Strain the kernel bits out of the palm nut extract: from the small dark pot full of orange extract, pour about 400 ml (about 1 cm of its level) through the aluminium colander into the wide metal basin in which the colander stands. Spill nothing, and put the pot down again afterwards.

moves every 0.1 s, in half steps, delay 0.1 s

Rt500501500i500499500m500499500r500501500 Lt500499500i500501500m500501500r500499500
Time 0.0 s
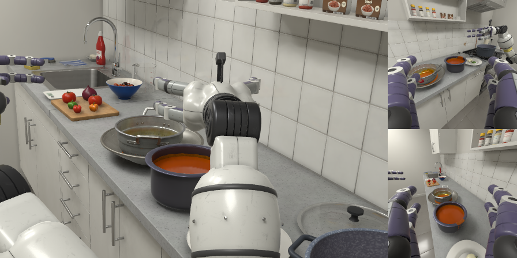C519 R512574536489511599599498511202t529383735i529616735m471616735r471384735e515657380 L372589613599507487487504401202t529617735i529383734m471383734r471617734e265699617

Rt500512500i500488500m500488500r500512500 Lt500488500i500512500m500512500r500488500
L503500499i500512500m500512500r500488500
R503504502500496496500t500510499i500489499m500489499r500511499 L507502500496500502500t500490500i500511500m500511500r500489500
R504508505502494492500t500506499i500490499m500490499r500510499 L513504498493498503500t500494500i500511500m500511500r500489500
R508512507504490489500t500505500i500489500m500489500r500511500 L523506497491496507500t500495500i500511500m500511500r500489500
R509514508505486484500t500506500i500488500m500488500r500512500 L531508495488496509500t500494500i500511500m500511500r500489500
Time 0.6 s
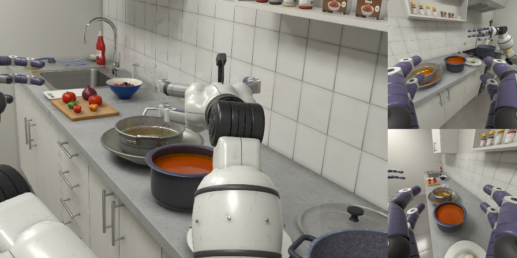C519 R512575537486510598599492515171t529400734i529596734m471596734r471404734e515659381 L375590613599509488488499401172t529601735i529403735m471403735r471597735e266698619

R513520513504482481500t500508500i500488500m500488500r500512500 L541510494484496511500t500493500i500511500m500511500r500489500
R514522515503482479500t500508500i500488500m500488500r500512500 L544510494483494513500t500492500i500511500m500511500r500489500
R515524514504480477500t500508500i500488500m500488500r500512500 L546512493483494513500t500492500i500511500m500511500r500489500e535476523
R515524514506480478500t500508500i500488500m500488500r500512500 L547510491483494513500t500492500i500511500m500511500r500489500e541476520
R517526515506480478500t500509500i500488500m500488500r500512500 L552512491480496514500t500491500i500512500m500512500r500489500e543474519
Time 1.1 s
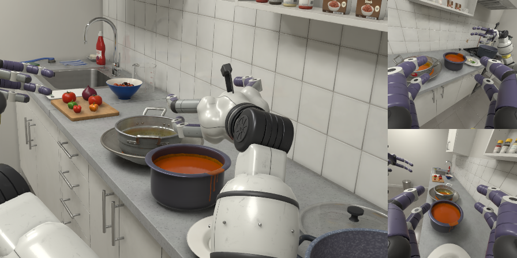C519 R515580540471510595591472531143t529411734i529580734m471580734r471420734e516663388 L386593611598518490493483402146t529590735i529418735m471418735r471582735e274692625

R514524515504482477500t500510500i500488500m500488500r500512500 L549510492482496515500t500491500i500512500m500512500r500488500e541472520
R513524517504482477500t500510500i500488500m500488500r500512500 L549510492483494513500t500491500i500512500m500512500r500488500e545474518
R514524515503482479500t500510500i500488500m500488500r500512500 L550510490483494513500t500491500i500512500m500512500r500488500e545474515
R515524514503482479500t500510500i500488500m500488500r500512500 L550510490480494514500t500490500i500512500m500512500r500488500e548474513
R514522515504482477500t500510500i500488500m500488500r500512500 L550510490480494514500t500490500i500512500m500512500r500488500e549474511
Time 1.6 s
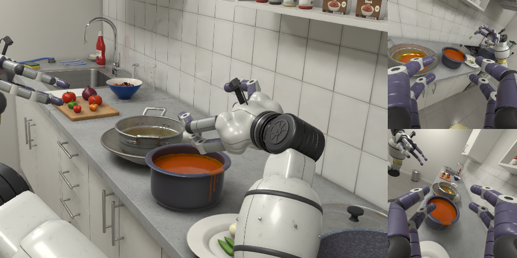C519 R518587544455512589575452545106t529428734i529560734m471560734r471440734e520663396 L401597609595529490502463407109t529573735i529439735m471439735r471562735e287684629

R501502498498500499500t500512500i500488500m500488500r500512500 L490498501504502498500t500490500i500512500m500512500r500488500e488506497
R501500498501500498500t500512500i500488500m500488500r500512500 Lt500489500i500512500m500512500r500488500e468516495
Rt500512500i500488500m500488500r500512500 Lt500488500i500512500m500512500r500488500
Rt500512500i500488500m500488500r500512500 L507502500t500488500i500512500m500512500r500488500
R504500498t500512500i500488500m500488500r500512500 Lt500488500i500513500m500513500r500487500
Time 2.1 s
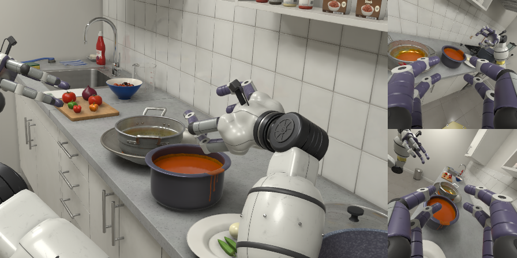C519 R518587544456512589575451544072t529445734i529543734m471543734r471457734e520663396 L400597609595529490501464407077t529557735i529455735m471455735r471545735e286685629

Rt500512500i500495500m500495500r500505500 Lt500487500i500511500m500511500r500488500
R501500503t500512500i500495500m500495500r500505500 Lt500487500i500506500m500506500r500494500
Rt500512500i500497500m500497500r500503500 Lt500487500i500504500m500504500r500496500
Rt500501500 Lt500498499i500503499m500503499r500497499
Rt500505498i500488497m500488497r500512497 Lt500495498i500511497m500511497r500489497
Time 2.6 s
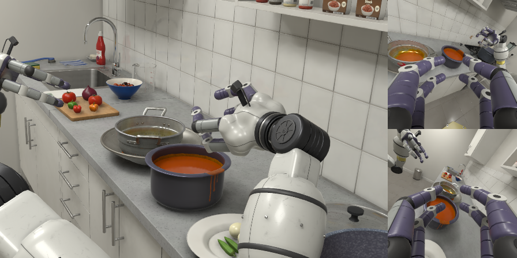C519 R518587544456512589575451544043t529464734i529533734m471533734r471467734e520663396 L400597609595529490501464407043t529537735i529468735m471468735r471532735e285685629

Rt500504500i500499500m500499500r500501500 Lt500495500i500501500m500501500r500499500
Rt500506499i500494498m500494498r500506498 L503500499t500494499i500505499m500505499r500495499
R502502501499498497500t500500501i500505501m500505501r500495501 L505502499t500490497i500511496m500511496r500489496
R504508505500496496500t500500501i500504501m500504501r500496501 L513506498498498503500t500499501i500496501m500496501r500504501
R504512509502494492500 L522510499495498504500
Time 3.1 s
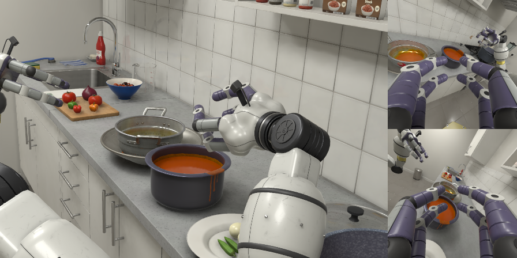C519 R518588544455513588574450545037t529467734i529530734m471530734r471470734e521662397 L401597609595529490502464407024t529528732i529478731m471478731r471522731e286684629

R506520513502490489500 L533514496490498505500t500504502
R515530518503488488500 L543518498488496509500
R506504501500500500500 L506502501500500500500
hold
L488496500
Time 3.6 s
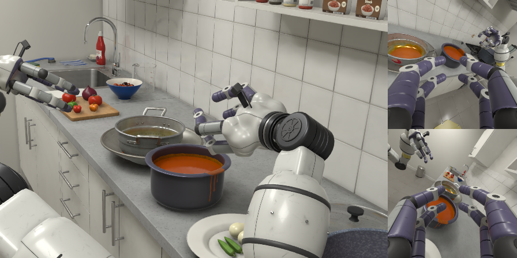C519 R518589545452514587570446547038t529468735i529532734m471532734r471468734e521662399 L404599608594531490503460408038t529532734i529469735m471469735r471531735e288684629

R504502500
R503502499
hold
R500500500
L503500499
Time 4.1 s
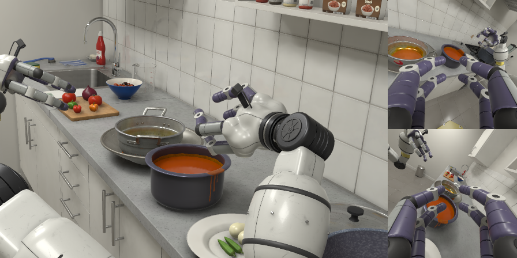C519 R518589545452514587570446547038t529468735i529532734m471532734r471468734e521662399 L404599608595531490503460408038t529532734i529469735m471469735r471531735e288684629

R493500503500498500500 L503500499499500502500
R486500508501496498500 L505502499
R473498514501496494500 L510502499496498502500
R460498520502494492500 L513504498493496503500
R451496524503492490500 L515506498492496505500e523494497
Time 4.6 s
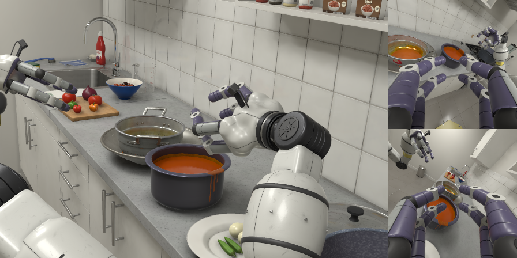C519 R514589547450515585567444549038t529468735i529532734m471532734r471468734e523661401 L406599608594532490504458409038t529532734i529469735m471469735r471531735e290683629

R443496529503488488500 L521508496491496507500
R437494535505486484500 L526508495488496509500
R436494536505484484500 L526508495486494508500
R435496538506480483500 L533508492485494510500
R438496537508478479500 L540510491482494510500
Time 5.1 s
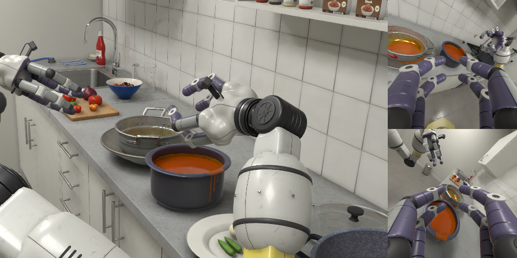C519 R497588556442520579552434555038t529468735i529532734m471532734r471468734e528656411 L413602607592537490512449415038t529532734i529469735m471469735r471531735e298680629

R448496536507478476500 L546510490481492512500e550482495
R460496532507478476500 L544510489481492512500e551482493
R475498527507476476500 L545510487481492512500e548482494
R488502523507476476500 L546512490481492512500e534478502
R502504520507478476500 L546512490481492512500e516468516
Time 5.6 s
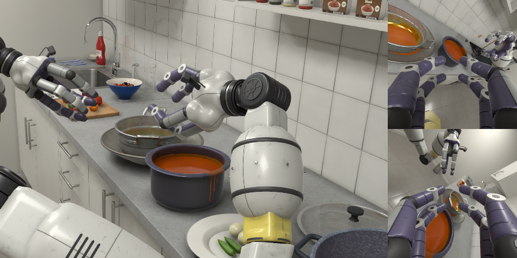C519 R486588565431531565520421558038t529468735i529532734m471532734r471468734e534651432 L426606604588547488525435428038t529532734i529469735m471469735r471531735e310675628

R511506516507478476500 L546510490481492512500e516468516
R525512513506478475500 L545510492481492512500e529478501
R536516510506478475500 L547512491479492511500
R547520507506480475500 L545512492479492511500e528484496
R554522504506480475500 L542512492479492511500e512474512
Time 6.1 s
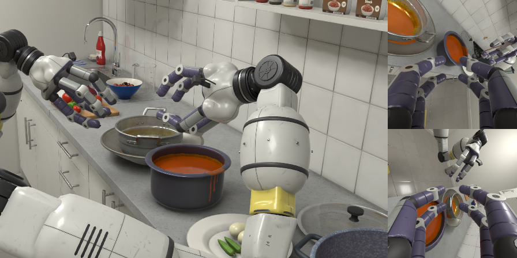C519 R492592567426541553492416554038t529468735i529532734m471532734r471468734e535645448 L437609601583554485537428442038t529532734i529469735m471469735r471531735e318668630

R560526501504480474500 L541512494479492511500e511470513
R567530501504480474500e515448514 L540514496482492510500e519484500
R567534501504482474500e521434489 L535514496483494509500
R568534496503484476500e521432477 L530512497483494509500
R567536498503488479500e518436474 L525512501483494509500
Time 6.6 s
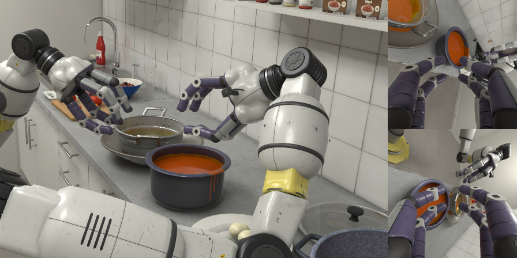C519 R508600567426554540464418544038t529468735i529532734m471532734r471468734e539633451 L448613600577560481549423458038t529532734i529469735m471469735r471531735e324663629

R569538497503488479500e515438472 L525512501486492508500
R565538497503488479500e512442477 L522512502486494508500
R562538498503490479500e509450485 L520512502487494506500
R557538499504492481500e507464492 L516510505490494505500
R550534498503494483500e505470491 L512510503491494507500e498490508
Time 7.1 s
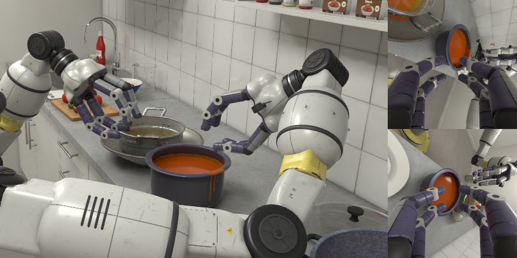C519 R527612566430565532444424532038t529468735i529532734m471532734r471468734e542619449 L454617600573563475558423473038t529532734i529469735m471469735r471531735e329662627

R539526498501496487500e502478492 L511508502492496505500e489484519
R526518499502498489500e502486497 L505504503496498502500e486484520
R516514500 L502502501497500501500e488492512
R507506500500500496500 L502500501e492498505
R503502499
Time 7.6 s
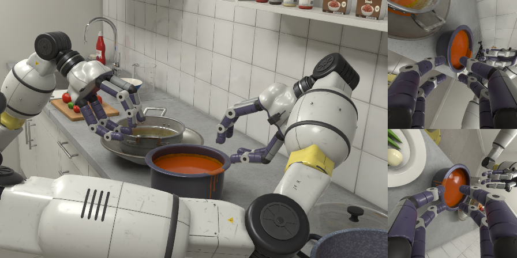C519 R534617565433568530438427529038t529468735i529532734m471532734r471468734e542616449 L456618600572565474561424478038t529532734i529469735m471469735r471531735e326659630

hold
hold
hold
R500502500 L501502498
R499504502 L503504499
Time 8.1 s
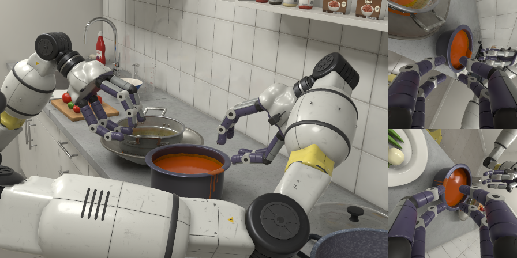C519 R534617566434569530437428529038t529468735i529532734m471532734r471468734e542616449 L456618601572564474560424478038t529532734i529469735m471469735r471531735e326659630

R500510504 L510510499
R497518510 L516516500
R496528514 L523526500
R499534518 L529530499
R498536520 L532534498
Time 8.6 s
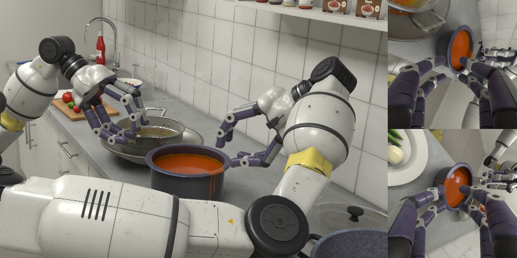C519 R534623568434569530437428529038t529468735i529532734m471532734r471468734e541619450 L461623600572565474561424477038t529532734i529469735m471469735r471531735e327661629

R497536521 L533536499500498500500
R495536520 L533536499
R492538521 L533534499e509520482
R487536518 L533532496
R484532516t500505500i500496500m500496500r500504500 L530530492t500495500i500505500m500505500r500495500
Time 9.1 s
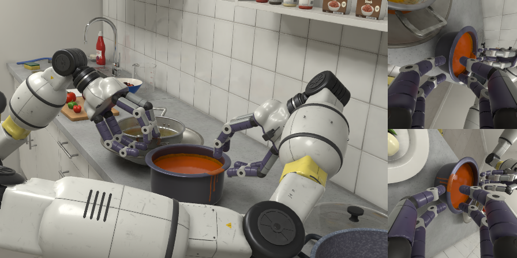C519 R532632574434569530438427529038t529468735i529532734m471532734r471468734e541624452 L469632600571565474561424478038t529532734i529469735m471469735r471531735e330664625

R484524511 L526526492
R488518509t500505500i500496500m500496500r500504500 L519518495t500495500i500505500m500505500r500495500
R492510505t500504500i500496500m500496500r500504500 L510510499t500499500i500501500m500501500r500499500
R495506501i500496500m500496500r500504500 L505504499t500495499i500508498m500508498r500492498
Rt500505498i500494498m500494498r500506498 Lt500498500i500503500m500503500r500497500
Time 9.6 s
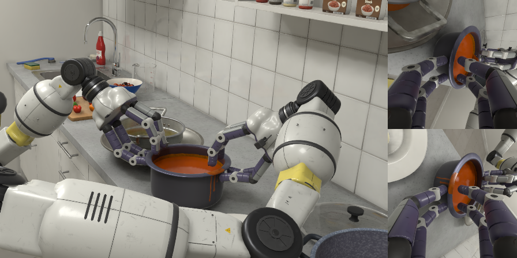C519 R529637576434569530437428529026t529475735i529527734m471526734r471473734e540626452 L475637599571565474561424478027t529526734i529474735m471474735r471526735e331666623

Rt500501500i500498500m500498500r500502500 Lt500495499i500508498m500508498r500492498
Rt500504499i500495499m500495499r500505499 Lt500501501i500499501m500499501r500501501
Rt500502501i500498501m500498501r500502501 Lt500495499i500507498m500507498r500493498
Rt500504501i500497501m500497501r500503501 Lt500497501i500502501m500502501r500498501
Rt500503501i500497501m500497501r500503501 Lt500496500i500503501m500503501r500497501
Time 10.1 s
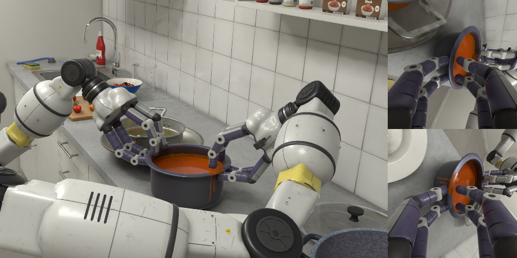C519 R528637576434569530437428529015t529480735i529521734m471521734r471479734e540626452 L475637599572565474561424478012t529520734i529482733m471482733r471518733e331666623

Rt500505500i500496500m500496500r500504500 Lt500497501i500502502m500502502r500498502
Rt500506500i500495500m500495500r500505500 Lt500495500i500504500m500504500r500496500
Rt500506500i500495500m500495500r500500499 Lt500501500i500505500m500500499r500495500
Rt500500499i500499500m500500501 Lt500501500i500506500r500500499
Rt500509496i500488495m500488495r500513495 Lt500493497i500508496m500510496r500490496
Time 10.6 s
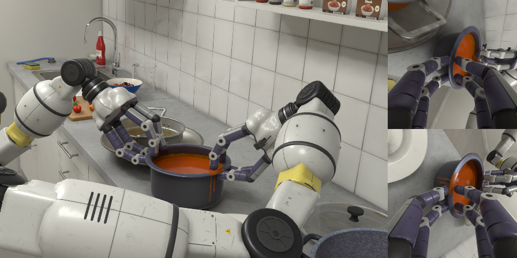C519 R529637576434569530437428529006t529485736i529517735m471517735r471482734e540626451 L475637599572565474561424478008t529518735i529485735m471482734r471517735e331666623

Rt500518491i500476488m500476488r500525490 Lt500483494i500520490m500522492r500478490
Rt500525488i500468483m500468483r500534484 Lt500476489i500531483m500532485r500467483
Rt500523489i500469484m500469484 Lt500476489i500531483m500533484r500466483
Rt500522489 Li500531484
hold
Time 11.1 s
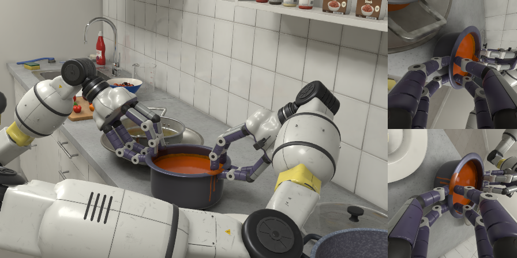C519 R529638576435569531437428529003t530487734i529515734m471515734r471483733e540626451 L475637599571565474561424478004t529516734i529487734m471485733r471515734e331665623

hold
R499498502
R499496502 L500500500
R499494502 L498496499
R497490501 L498494499
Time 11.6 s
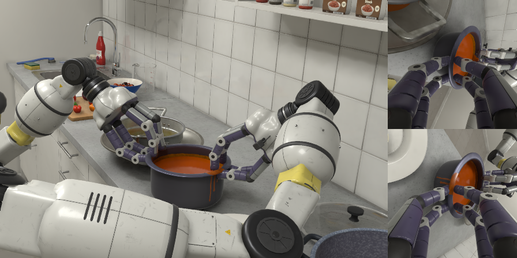C519 R529637576435569531437428529003t530487734i529515734m471515734r471483733e540626451 L475637599571566474562424478004t529516734i529487734m471485733r471515734e331665623

R498484499e501488505 L499488497
R497478498 L497482498
R495470497 L495472497
R493462496 L493466496t500482492m500535483r500472486
R494456494 L493462496502500497500
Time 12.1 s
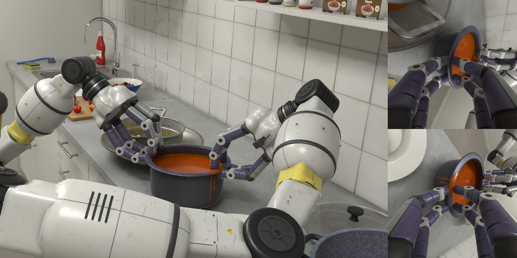C519 R528635576435570531437428529003t529485735i529514733m471512733r471483733e541625451 L474634598571565473561424479000t529507731i529482736m471482735r471509732e332664624

R497446493 L492452498e511482502
R496448495 L491454499e512480503
R496456495 L492460498e510480506
R498472496500500500500 L494474499e506484506
R500478496 L496480500e504488505
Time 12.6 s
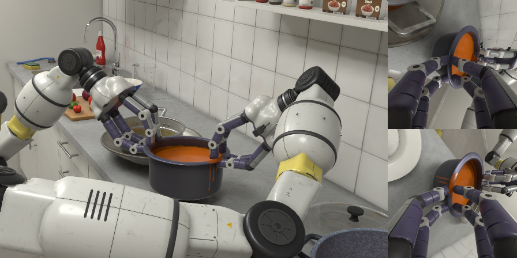C519 R527627576436570531437428529003t529485735i529514733m471512733r471483734e541621452 L473627598572564473560423479000t529507731i529482736m471482735r471509732e334661624

Le501490505
L496488500504498500500
R501488498499498502500
hold
hold
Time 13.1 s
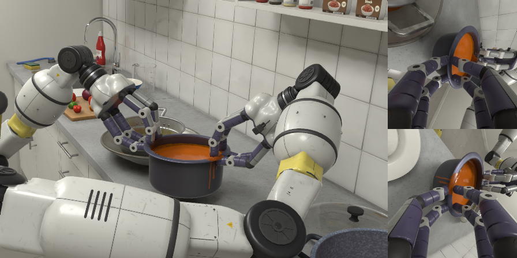C519 R528627575435569532437428528003t529485735i529514733m471512733r471483734e541621452 L473626598572564473560423478000t529507731i529482736m471482735r471509732e334660624

hold
hold
hold
hold
hold
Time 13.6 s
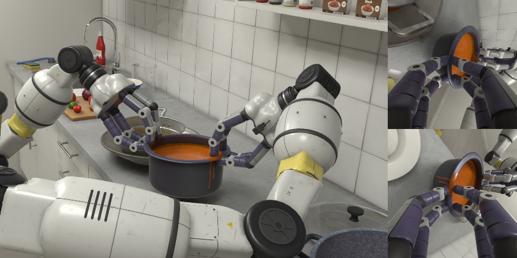C519 R527626575435569532437428528003t529485735i529514733m471512733r471483734e541621452 L473626598572564473560423478000t529507731i529482736m471482735r471509732e334660624

hold
hold
R499486495
L496488500504498500500
R499480495500498500500 L494482499507498500500
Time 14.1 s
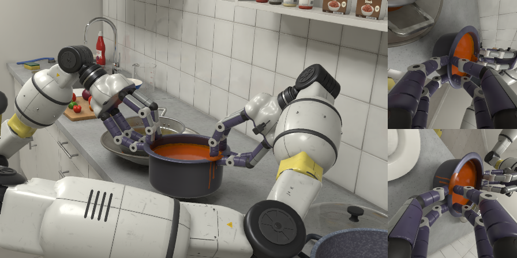C519 R527626575435569532437428529003t529485735i529514733m471512733r471483734e541621451 L473626598572564473560423478000t529507731i529482737m471482735r471509732e334660624

R498474496 L494476499
R498466496500498500500 L494468499
R498458496 L493460500505500499500
R495446497499500502500 L492448502
R491436499502500501500 L488438504
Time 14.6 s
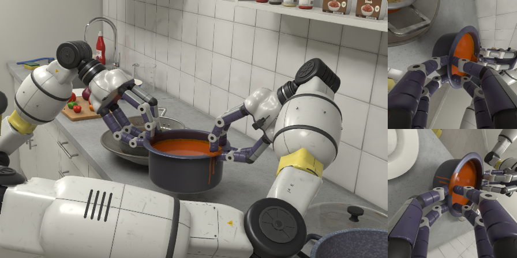C519 R527621575436569533436428528003t529485735i529514733m471512733r471483734e541619452 L473621597573564474559423477000t529507731i529482737m471482735r471509732e335656626

R486426503 L483428509e515454514
R483424509e499462532 L478426513507500500500
R478424517499500502500 L475426522
R470424522 L469426533504500500500
R464434529499502502500 L462434540
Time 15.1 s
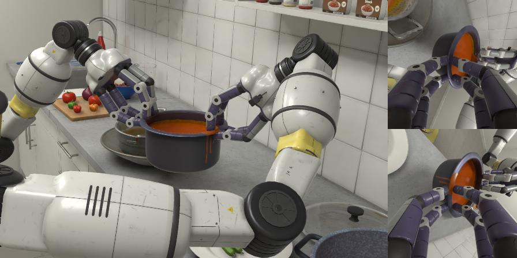C519 R521602579436569534437428527003t529485735i529514733m471511732r471482734e541611460 L468602602572564474559423475000t529506731i529482737m471482735r471509732e337643630

R460442539 L458442547504500500500
R457450544499500502500 L455452555504502500500e480470525
R455458548500502500500 L453462558e462470536
R454468549 L452468560504502500500e441466548
R453472551499502502500 L451474562e444470543
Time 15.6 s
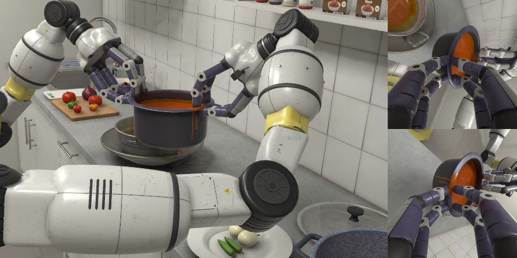C519 R511593591438569536437428529003t529485735i529513733m471511732r471482734e538606472 L458593615572564473559423474000t529506731i529482737m471482735r471509732e329635639

R453478551499502502500e487486546 L451480562504502500500
R453484551499502502500e487484541 L453484563
R452488553499502502500 L452488564504502500500t500488494i500537481m500535483r500474487
R452488553499502502500 L450492563504502500500e445486530
R451494554499502502500 L449498565502502501500e432482536
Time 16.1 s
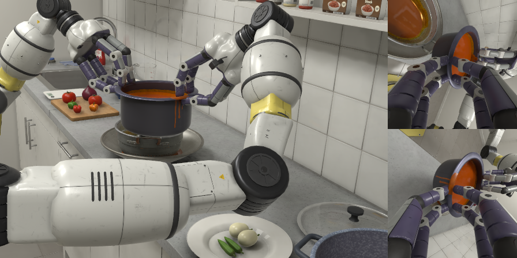C519 R498591606438569537438428531003t529485735i529513733m471511732r471482734e535604484 L446591632571564470558423472000t529506731i529481737m471482735r471509732e317632646

R454496554498504503500 L452498564e440484529
R456496550495504504500 L454496561501502503500e458486519
R459494545492502505500 L458496559498502503500e467486515
R461496542491502507500 L461498553497502505500e461476518
R466498538490502505500 L465500547496500507500e454468522
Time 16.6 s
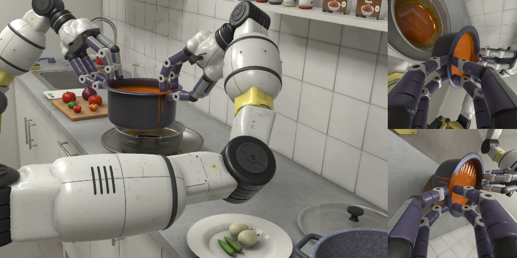C519 R485593622438569536441428537003t529485735i529513733m471511732r471482734e529603496 L434593649568564464558423474000t529506731i529481737m471482735r471509732e305629651

R474496528490502505500 L470496538494500506500e467474515
R478492522489502507500 L475496529494500506500e480480509
R487492513490500508500 L483494520497500505500e486478508
R493490508491500507500 L490490513499498506500e486474508
R496488500492500505500 L492490505499498506500e486474508
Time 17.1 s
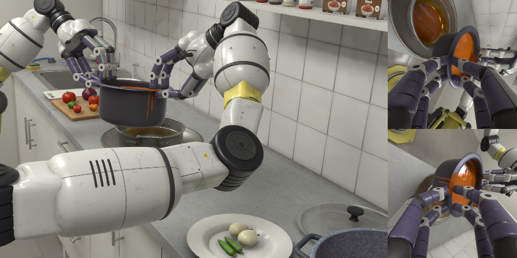C519 R480594628435569531445429544003t529485735i529513733m471511732r471482734e525601504 L429594657565563458561424479000t529506731i529482737m471482735r471508732e300624654

R499488497492500505500 L493490503497500505500e487476506
R501488498492500505500 Le491484504
R502488497492498505500 L497490501501498503500
hold
hold
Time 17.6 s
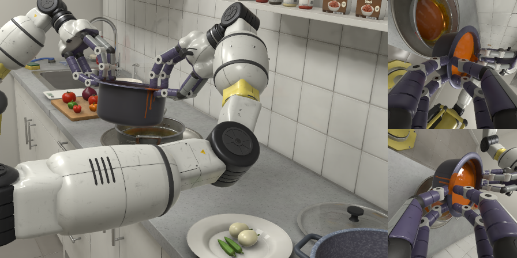C519 R479594629433569528447429547003t529485735i529513733m471511732r471482734e523600506 L428594657563564455564425483000t529506731i529482737m471482735r471508731e299622655

R499488495 L496490500
hold
R500488496
hold
hold
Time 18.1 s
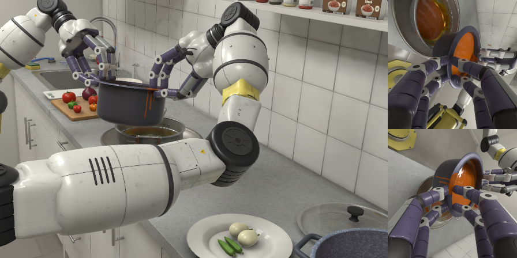C519 R479595629433569528447429547003t529485735i529513733m471511732r471482734e523600506 L428595657563564455564425483000t529506731i529482737m471482735r471508731e299622655

hold
hold
hold
hold
hold
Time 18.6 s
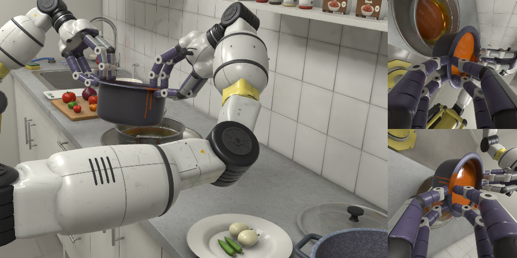C519 R479595629433569529447429547003t529485735i529513733m471511732r471482734e523600506 L428595657563564455564425483000t529506731i529482737m471482735r471508731e299622655

hold
hold
hold
hold
hold
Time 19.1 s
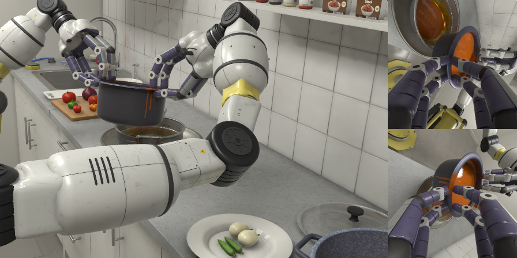C519 R479595629433569529447429547003t529485735i529513733m471511732r471482734e523600506 L428595657563564455564425483000t529506731i529482737m471482735r471508731e299622655

hold
hold
hold
hold
hold
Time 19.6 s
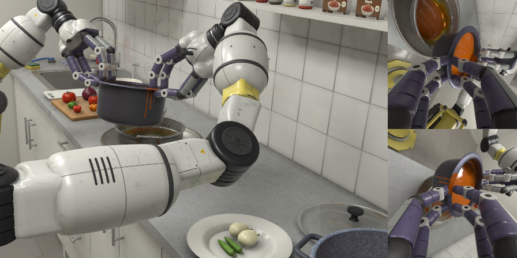C519 R479595629433569529447429547003t529485735i529513733m471511732r471482734e523600506 L428595657563564455564425483000t529506731i529482737m471482735r471508731e299622655

hold
hold
hold
hold
hold
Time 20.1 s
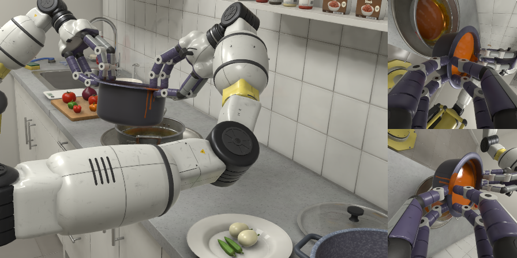C519 R479595629433569529447429547003t529485735i529513733m471511732r471482734e523600506 L428595657563564455564425483000t529506731i529482737m471482735r471508731e299622655

hold
hold
hold
hold
hold
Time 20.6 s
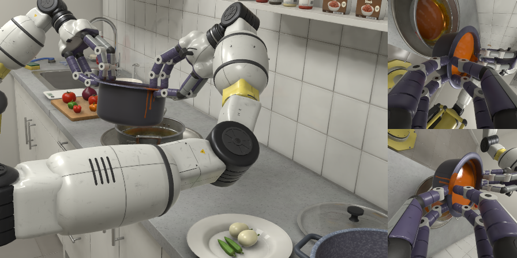C519 R479595629433569529447429547003t529485735i529513733m471511732r471482734e523600506 L428595657563564455564425483000t529506731i529482737m471482735r471508731e299622655

hold
hold
hold
hold
hold
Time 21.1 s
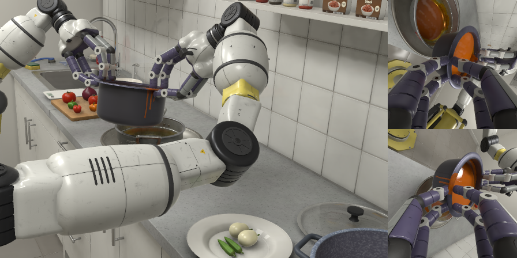C519 R479595629433569529447429547003t529485735i529513733m471511732r471482734e523600506 L428595657563564455564425483000t529506731i529482737m471482735r471508731e299622655

hold
hold
hold
hold
hold
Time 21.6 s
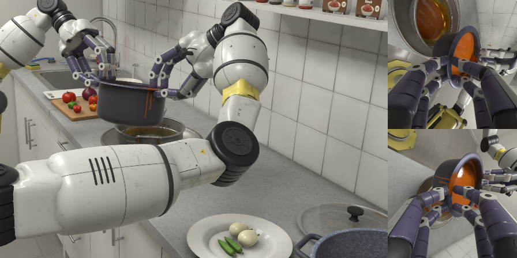C519 R479595629433569529447429547003t529485735i529513733m471511732r471482734e523600506 L428595657563564455564425483000t529506731i529482737m471482735r471508731e299622655

hold
hold
hold
hold
hold
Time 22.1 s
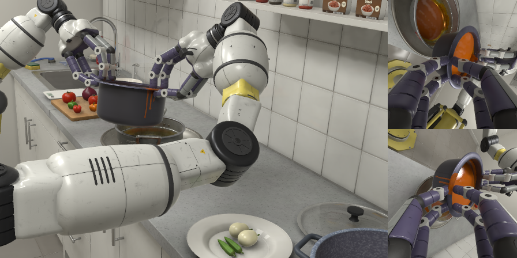C519 R479595629433569529447429547003t529485735i529513733m471511732r471482734e523600506 L428595657563564455564425483000t529506731i529482737m471482735r471508731e299622655

hold
hold
hold
hold
hold
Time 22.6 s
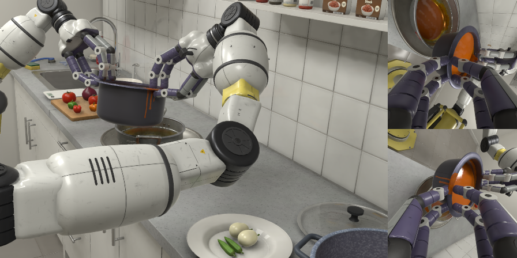C519 R479595629433569529447429547003t529485735i529513733m471511732r471482734e523600506 L428595657563564455564425483000t529506731i529482737m471482735r471508731e299622655

hold
hold
hold
hold
hold
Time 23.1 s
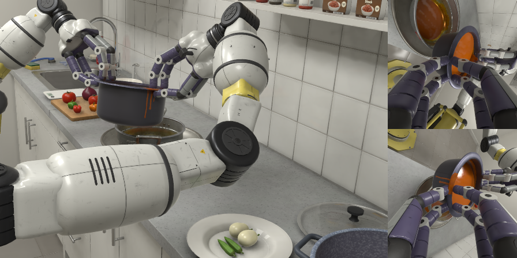C519 R479595629433569529447429547003t529485735i529513733m471511732r471482734e523600506 L428595657563564455564425483000t529506731i529482737m471482735r471508731e299622655

hold
hold
hold
hold
hold
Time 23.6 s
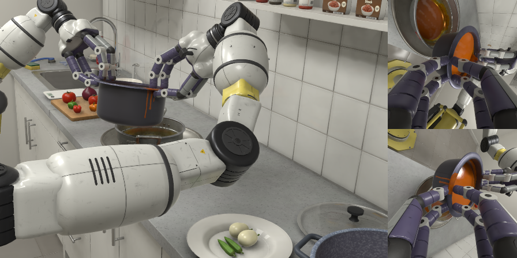C519 R479595629433569529447429547003t529485735i529513733m471511732r471482734e523600506 L428595657563564455564425483000t529506731i529482737m471482735r471508731e299622655

hold
hold
hold
hold
hold
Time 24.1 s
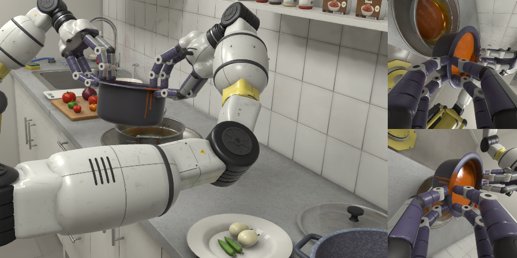C519 R479595629433569529447429547003t529485735i529513733m471511732r471482734e523600506 L428595657563564455564425483000t529506731i529482737m471482735r471508731e299622655

hold
hold
hold
hold
hold
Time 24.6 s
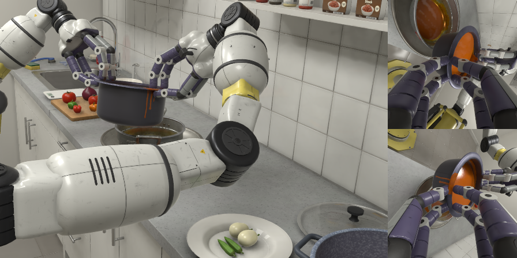C519 R479595629433569529447429547003t529485735i529513733m471511732r471482734e523600506 L428595657563564455564425483000t529506731i529482737m471482735r471508731e299622655

hold
hold
hold
hold
hold
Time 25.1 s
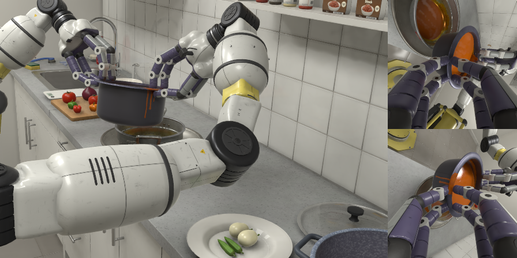C519 R479595629433569529447429547003t529485735i529513733m471511732r471482734e523600506 L428595657563564455564425483000t529506731i529482737m471482735r471508731e299622655

hold
hold
hold
hold
hold
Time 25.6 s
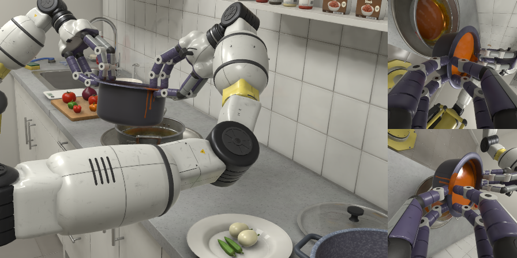C519 R479595629433569529447429547003t529485735i529513733m471511732r471482734e523600506 L428595657563564455564425483000t529506731i529482737m471482735r471508731e299622655

R500488496495498504500 L496490500502500501500
R500488496492498505500 L496490500501500503500
R502488497491498504500 L497490501498498503500
R500486496490498505500 L497488501497498505500
R500486496489498507500 L496488500496500507500
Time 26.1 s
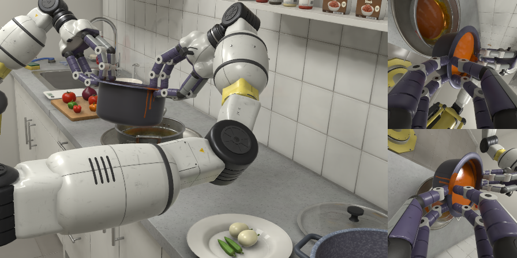C519 R479594629432569526448430549003t529485735i529513733m471511732r471482734e522599508 L428595657562563453565425486000t529506731i529482737m471482735r471508731e300621655

R502488497489498507500 L497490501494500506500
R502490497489498507500 L497492501495498504500e500480504
R501488498490498505500 L496490500497498505500e494476506
R499486497490498505500 L496488500498498503500e491474507
R500486496492498505500 L496488500500500504500e491476504
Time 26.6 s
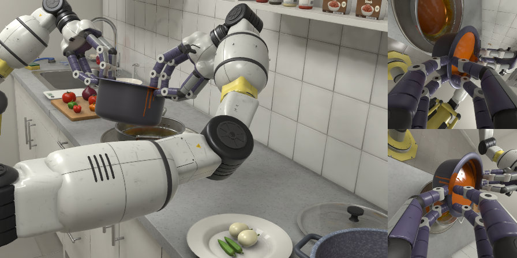C519 R479594629429567521451432555003t529485735i529513733m471511732r471482734e520598512 L428594657559562448568428491000t529506731i529482737m471482735r471508731e300618655

R500488496492498505500 L496490500501500503500e495480504
L496492500501498503500e501488503
R502488497495498504500 L496490502499498502500e502490501
R500488496495498504500 L496488500501500503500e503488499
R500488496492498505500 L497490498501500503500e502486501
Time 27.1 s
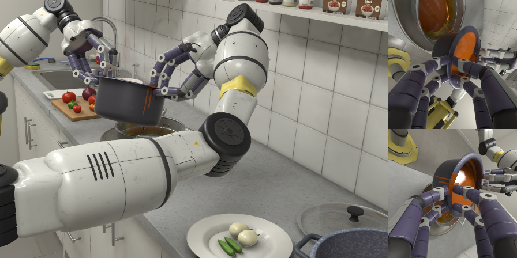C519 R479594629428567519453432557003t529485735i529513733m471511732r471482734e519597513 L428594658558561446570428494000t529506731i529482737m471482735r471508731e300616655

L496490500
R499488497493498503500 L496490502501500503500
R500488496493498503500 L496490500501500503500
R503488495494498506500 L497490498501498503500
L497490501501498503500
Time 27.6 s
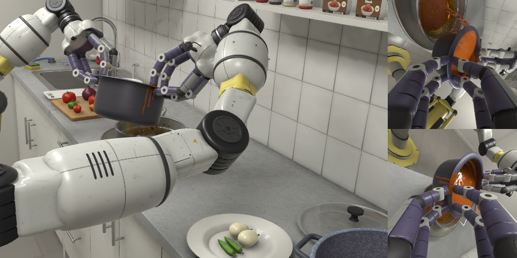C519 R479594629427566517453434558003t529485735i529513733m471511732r471483734e518596514 L428594657557561445570429495000t530506730i529482737m471482735r471508731e301616655

R500488496495498504500
R500486496493498503500
L496490500502500501500
hold
R500490496495498504500 L497490498
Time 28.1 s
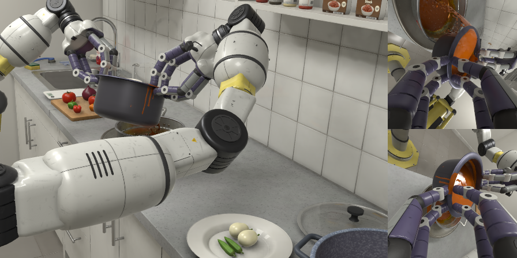C519 R479594629427566517454434559003t529485735i529513733m471511732r471483734e518596515 L428594658557560444571430496000t530506731i529482737m471482735r471508731e301616655

hold
hold
hold
hold
hold
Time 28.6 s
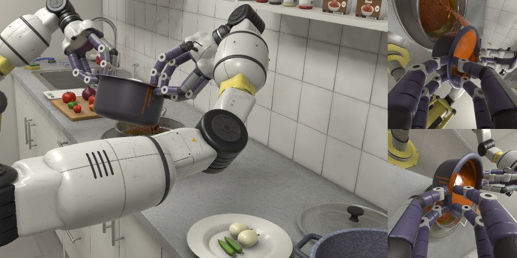C519 R479594629427566517454434559003t529485735i529513733m471511732r471483734e518596515 L428594657557561444571430496000t530506731i529482737m471482735r471508731e301615655

hold
L497490501501500503500
R500488496492498505500
R502488497491498507500 L498492499500500504500
R502490497491498507500 L496492500498498503500
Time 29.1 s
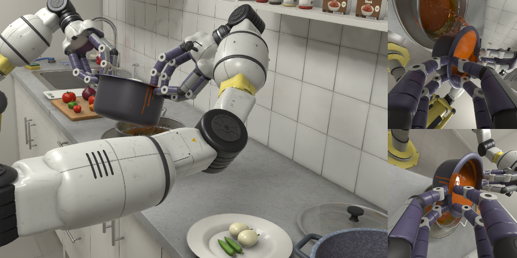C519 R479594629426565516455434560003t529485735i529513733m471511732r471483734e517596515 L428594658556560443572430497000t530506730i529482737m471482735r471508731e302615655

R500490496492498505500 L496490500498498503500
hold
L497490501
R500488496495498504500
hold
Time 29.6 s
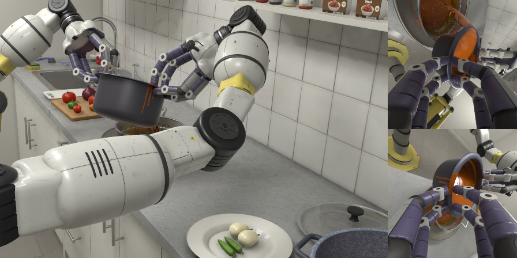C519 R479594629425565514456435562003t529485735i529513733m471511732r471483734e516595516 L428594658556560442572431499000t530506731i529482737m471482735r471508731e302615655

L496492500
hold
hold
R500490496496498502500
L497492501504500500500
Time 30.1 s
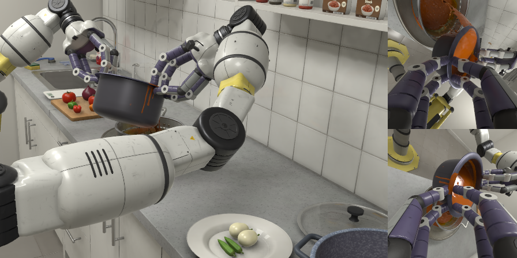C519 R479594629425565514456435562003t529485735i529513733m471511732r471483734e516595516 L428594657556560442572431499000t530506731i529482737m471482735r471508731e302615655

R500488496499498502500 L496490500507500500500
R500488496503498499500 L497490498511500497500
R500488493509498496500 L495490497515500495500
R498488492512498496500 L493490496517500494500
R501488491513498494500 L495490497520500491500
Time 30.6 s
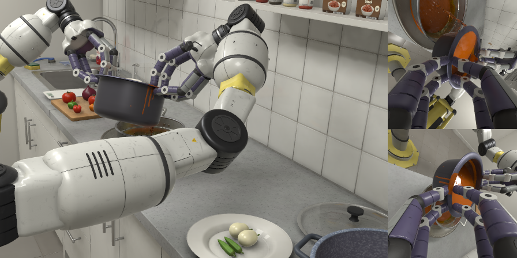C519 R479594629428567519452433557003t529485735i529513733m471511732r471483734e519598512 L428594658558562447570429493000t530506731i529482737m471482735r471508731e299616656

R501488491513498494500 L495492497520500491500
R500488493513498494500e514502476 L495492497520500491500
R500490493513498494500 L495492497520500491500
R500488493513498494500 L495490497520500491500
R498488492513498494500 L493490496521500492500
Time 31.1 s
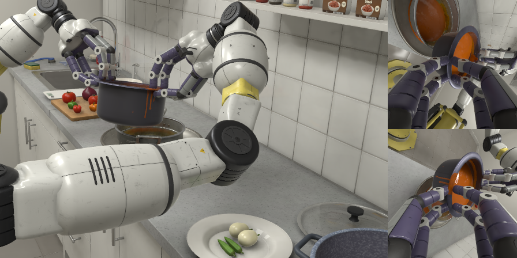C519 R479594629435569531446429545003t529484735i529513733m471511732r471482734e525601504 L428595657564564457563424481000t530506730i529482737m471482735r471508731e293620657

R499488490513498494500 L495490497520500491500
R501490491513498494500 L495492497519500492500
R501490494509498496500 L495492497516498493500
R500490496505498499500 L494492499512498496500
R500488496503498499500 L496490500508500498500
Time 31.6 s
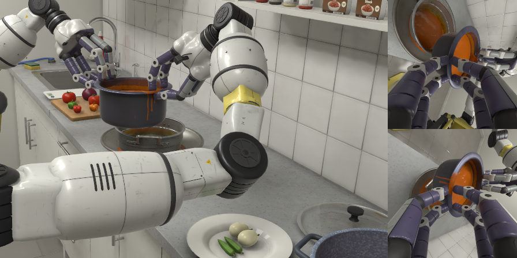C519 R479595628440569540440428535003t529485735i529513733m471511732r471483734e528605498 L428595657569564467557423470000t530505730i529482737m471482735r471508731e289622657

hold
hold
L496490500504498500500
hold
hold
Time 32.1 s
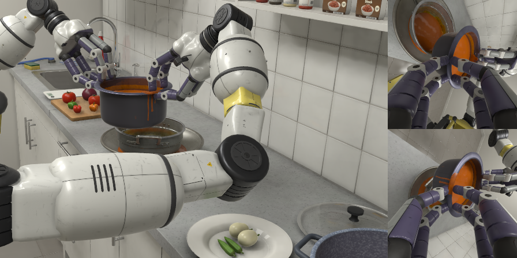C519 R479595629440569541440428534003t529485735i529513733m471511732r471482734e528605498 L428595657569564467556423469000t530505730i529482737m471482735r471508731e289622657

hold
hold
hold
hold
L497490498
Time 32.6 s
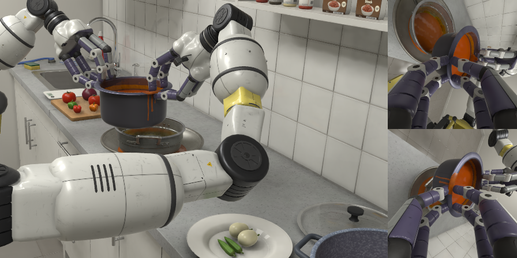C519 R479595629440569541440428534003t529485735i529513733m471511732r471482734e528605498 L428595657569564467556423469000t530505730i529482737m471482735r471508731e289622657

R502488492 L498490496
R506488490 L500488493
R512486488499496502500 L505486487505496499500
R519482484499494502500 L511484478505494499500
R526480476497494501500 L516484470504494500500
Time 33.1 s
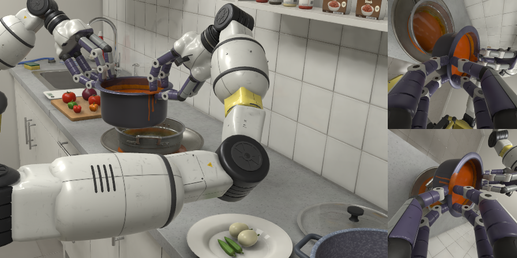C519 R481594628440569541440427533003t529485735i529513733m471511732r471482734e529605497 L429594655570564468556423470000t530505730i529482737m471482735r471508731e289622657

R533478468497492501500 L524480461504492500500
R542478465497490501500e507484488 L531478453504492500500e525498494
R548476459497490501500e508482484 L536478447504490500500e530498492
R554476453497490501500e508484484 L542480439504490500500e535490493
R559476449497490501500e508484484 L545478433504490500500e535484493
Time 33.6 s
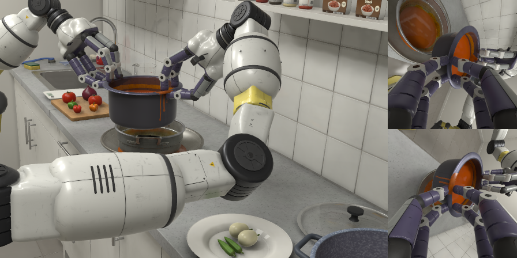C519 R492591619437568537438427529003t529485735i529513733m471511732r471482734e531603493 L439591644572564473558423474000t529505730i529482737m471482735r471508731e297621655

R560480447497490501500e508484484 L548480431504490500500e538486490
R561482446497488501500e508484484 L548486431504490500500e538484490
R561488446497490498500e508484484 L548488431504492500500e538482490
R560492447497490498500e507472481 L547492433504492500500
R558494446496490500500e509462473 L547496433504490500500
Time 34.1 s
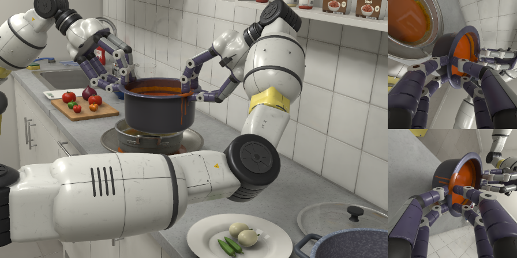C519 R508589606434568532436427523003t529485735i529513733m471511732r471482734e534600486 L453589625574564479560424478000t530505730i529482737m471482735r471508731e309618652

R560502447496490500500e512470465 L550504432504490500500e525486494
R559510449498490499500e512476465 L548512436504492500500i500537480m500536482r500476488e543502484
R557520452497490498500e509488470 L547524442504492500500e547514479
R555532456496492500500e507498476 L546534443504492500500e539516482
R547544461496492500500e509498473 L539546451504492500500e527518486
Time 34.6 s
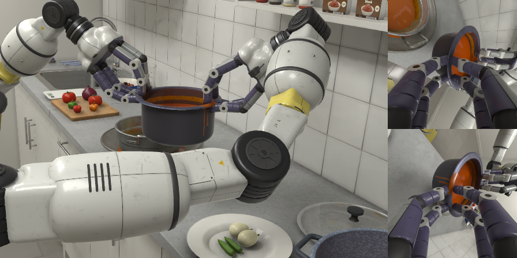C519 R524595593432568527434427518003t529485735i529513733m471511732r471482734e537597477 L467595608575564485562423482000t529505730i529482737m471482735r471508731e321620647

R540552468497492498500e507500476 L532554459503494499500e524528484
R533560476497492498500e506512483 L526564469503494499500e512534488
R526566483e503524490 L521570477504494500500e503538490
R518564490496496500500e501526494 L513564487e497538493
R511556493497496498500e501522498 L507558492503498502500e494534494
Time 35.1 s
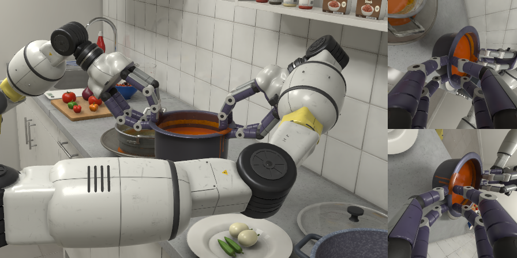C519 R534615586430568524434427515003t529485735i529513733m471511732r471482734e539603470 L477615599576564489562423485000t530505730i529482737m471482735r471508731e324631643

R505548499e500518500 L501550498e490528497
R503540499e499514502 L500544500e489524498
R501536498496498500500e499514502 L497538501e488522500
R501530498e499512502 L497532501e488520500
R501524498e499508502 L497526501e490512501
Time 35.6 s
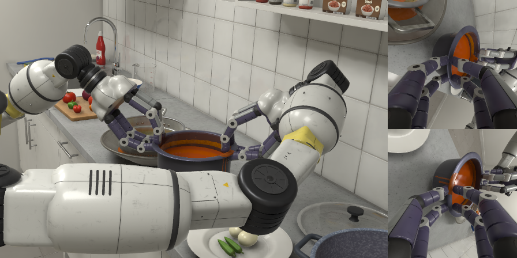C519 R535629586430568523433427514003t529485735i529513733m471511732r471482734e539609469 L478628599576564489562423486000t530505730i529481737m471482735r471508731e321640642

R499518497e499506502 L497522501e493508500
R499516497e499506502 L496518500e493508500
R499512497e499504502 L496514500504498500500e496506500
R501508498e500502504 L497510501e497502501
R500506496e499502506 L497508498e497500501
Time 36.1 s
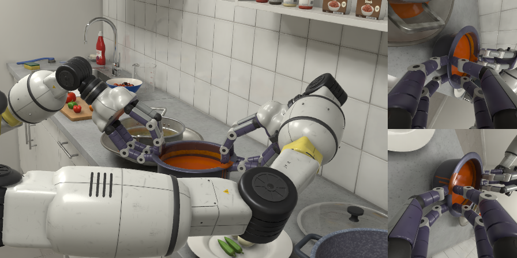C519 R535636586431568523433427515003t529485735i529513733m471510732r471482734e539612467 L478636599576564489562423486000t530505730i529482737m471482735r471508731e319644641

R499504497e499502506 L497508498e497500501
R499504497e500500504 L497510498e497500501
Re499496506 L497510501i500536481m500534483r500474487
hold
hold
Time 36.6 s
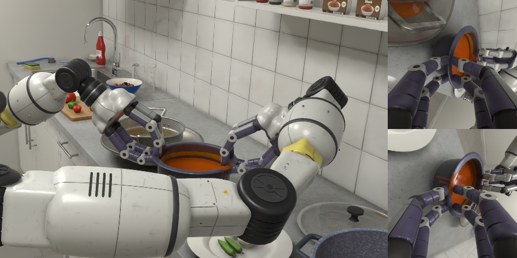C519 R535637586430568523433427514003t529485735i529513733m471511732r471482734e539612468 L478636599577563489562423486000t530506731i529482737m471483735r471509731e318644641

R503490499500500500500 L497492501503500499500
hold
hold
hold
R501488498500500500500 L496492500
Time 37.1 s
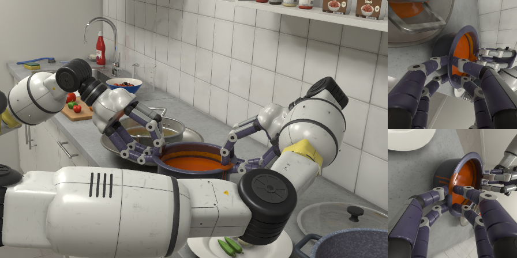C519 R535637586430568523434426514003t529485735i529513733m471510732r471482734e539612468 L478636599577563488562422486000t530506730i529482737m471483735r471509731e318644641

hold
hold
hold
hold
R498500499t500512495i500485494m500487494r500517493 L498498499500500500500t500494497i500519492m500518493r500486494
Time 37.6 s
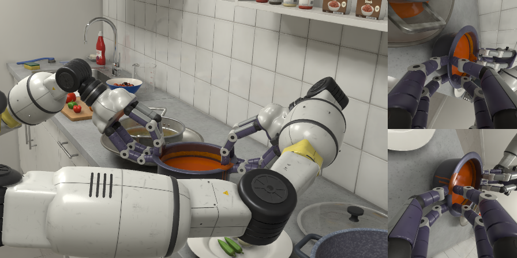C519 R535636587430567523434426514003t529485735i529513733m471510732r471482734e539612467 L478636599577563488562422486000t530505730i529482737m471483735r471509731e318644641

Rt500501500i500499500m500500501r500501500 Lt500501500i500501500m500501500r500499500
Rt500498500i500502500m500502500r500498500 Lt500502500i500498500m500498500r500502500
Rt500496500i500504500m500504500r500496500 Lt500504500i500496499m500496499r500504500
R498500499t500490499i500511500m500513501r500491499 Lt500513502i500490498m500491499r500513501
Rt500490499i500512501m500514502r500490499 Lt500517503i500490497m500490498r500518502
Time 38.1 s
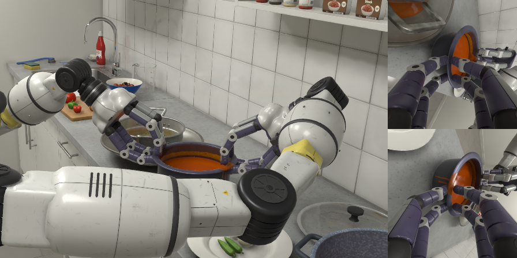C519 R535636586430567523434426514010t529480735i529516733m471513732r471478735e539612468 L478636599577563488561422486006t530509730i529477737m471479735r471512732e318645641

Rt500493499i500509501 Lt500514503i500493497m500493499r500513502
Rt500499500m500505501r500500501 Li500500499m500499500r500506502
R501506498498500499500t500493500i500510501m500511501r500495501 L500506500t500511501i500494500m500493500r500510501
R499510497497498498500i500509500r500495500 L498514499502498504500t500510501
R504506498i500507500 L493510500i500495500m500494500
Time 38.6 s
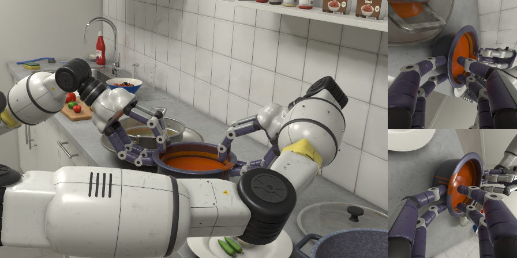C519 R535637586430568522433427515041t529466735i529533735m471532735r471467735e539612468 L478637599576564489562423486041t530532734i529466735m471467734r471533734e318644641

R509494496 L488496500m500498500
R516478493 L477480503t500501500
R524464491499500497500 L467466501
R526456492t500488500i500512500m500512500r500488500 L458456500t500512500i500488500m500488500r500512500
R521446489t500477500i500523500m500523500r500477500 L452448499t500523500i500477500m500477500r500523500
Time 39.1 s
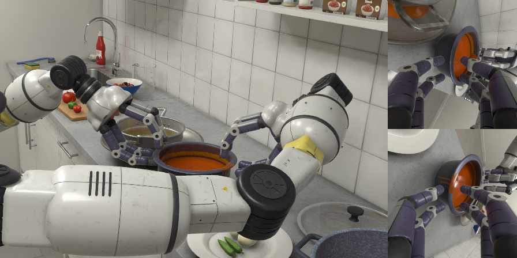C519 R540631584431569522433427515049t529462735i529537735m471537735r471463734e539608470 L470631599576564490562423486050t530538735i529463735m471462734r471537734e315642644

R513442489t500480500 L446442496m500480500
R507438488r500488500e499464509 L443438494r500512500
R498440487e499464502 L443440489e491478511
R492440486e500466496 L441444486e486468515
R485442486e503462488 L440448483e482462517
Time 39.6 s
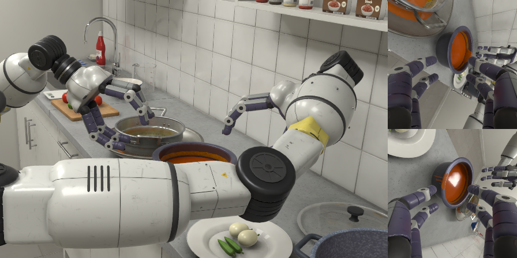C519 R542616581431569522432428515089t529442735i529557734m471558735r471443735e539600471 L457617597577563490562423486090t530558734i529442734m471443734r471557734e309635649

R480438486e501464482 L438444483
R475438483e502472485 L436450482
R473444484e502480485 L436454482
R473450484e502484485 L440460483
R474456485 L448468482
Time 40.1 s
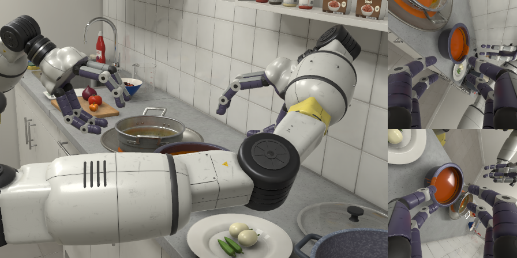C519 R535599576432570522432429515090t529442735i529557734m471558735r471443735e540592466 L438602592577563490562423486090t530558734i529442734m471443734r471557735e303628653

R479466488 L459474487
R484478492 L469484489
R491486495 L481490496
R497492498 L490494497
R498496499
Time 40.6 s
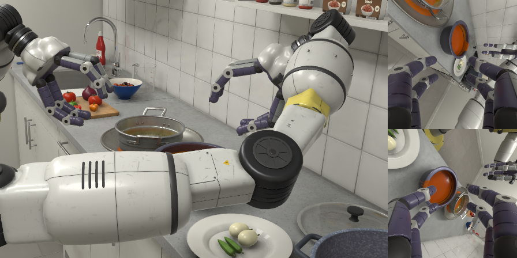C519 R531593574432570522432428515090t529442735i529557734m471558735r471443735e540591464 L430598589576564490562423486090t530558734i529442734m471443734r471557735e300624654

hold
hold
hold
hold
hold
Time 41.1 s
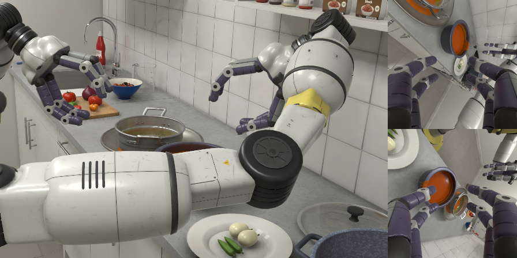C519 R531593574431569522432428515090t529442735i529557734m471558735r471443735e540591465 L430598589576564490563424486090t530558734i529442734m471443734r471557735e300624654

hold
hold
hold
hold
hold
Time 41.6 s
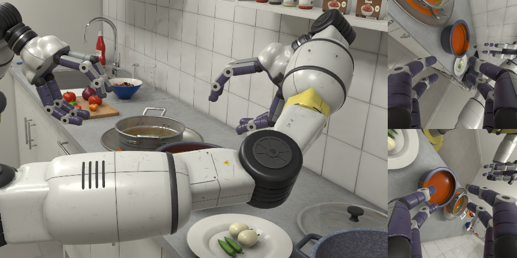C519 R531593574431569522432428515090t529442735i529557734m471558735r471443735e540591465 L430598589576564490563424486090t530558734i529442734m471443734r471557735e300624654

hold
hold
hold
hold
hold
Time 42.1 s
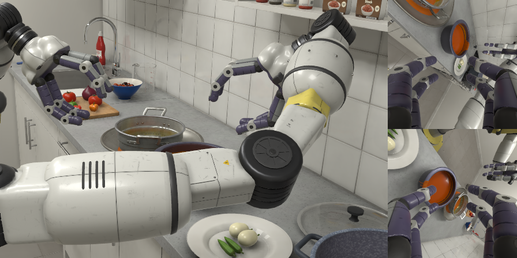C519 R531593574431569522432428515090t529442735i529557734m471558735r471443735e540591465 L430598589576564490563424486090t530558734i529442734m471443734r471557735e300624654

hold
hold
hold
hold
hold
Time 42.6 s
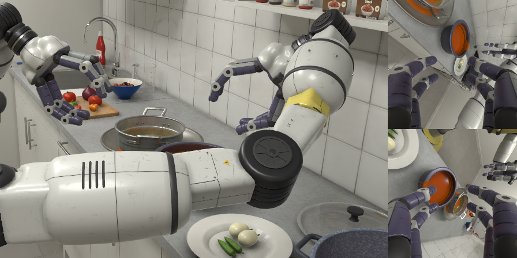C519 R531593574431569522432428515090t529442735i529557734m471558735r471443735e540591465 L430598589576564490563424486090t530558734i529442734m471443734r471557735e300624654

done
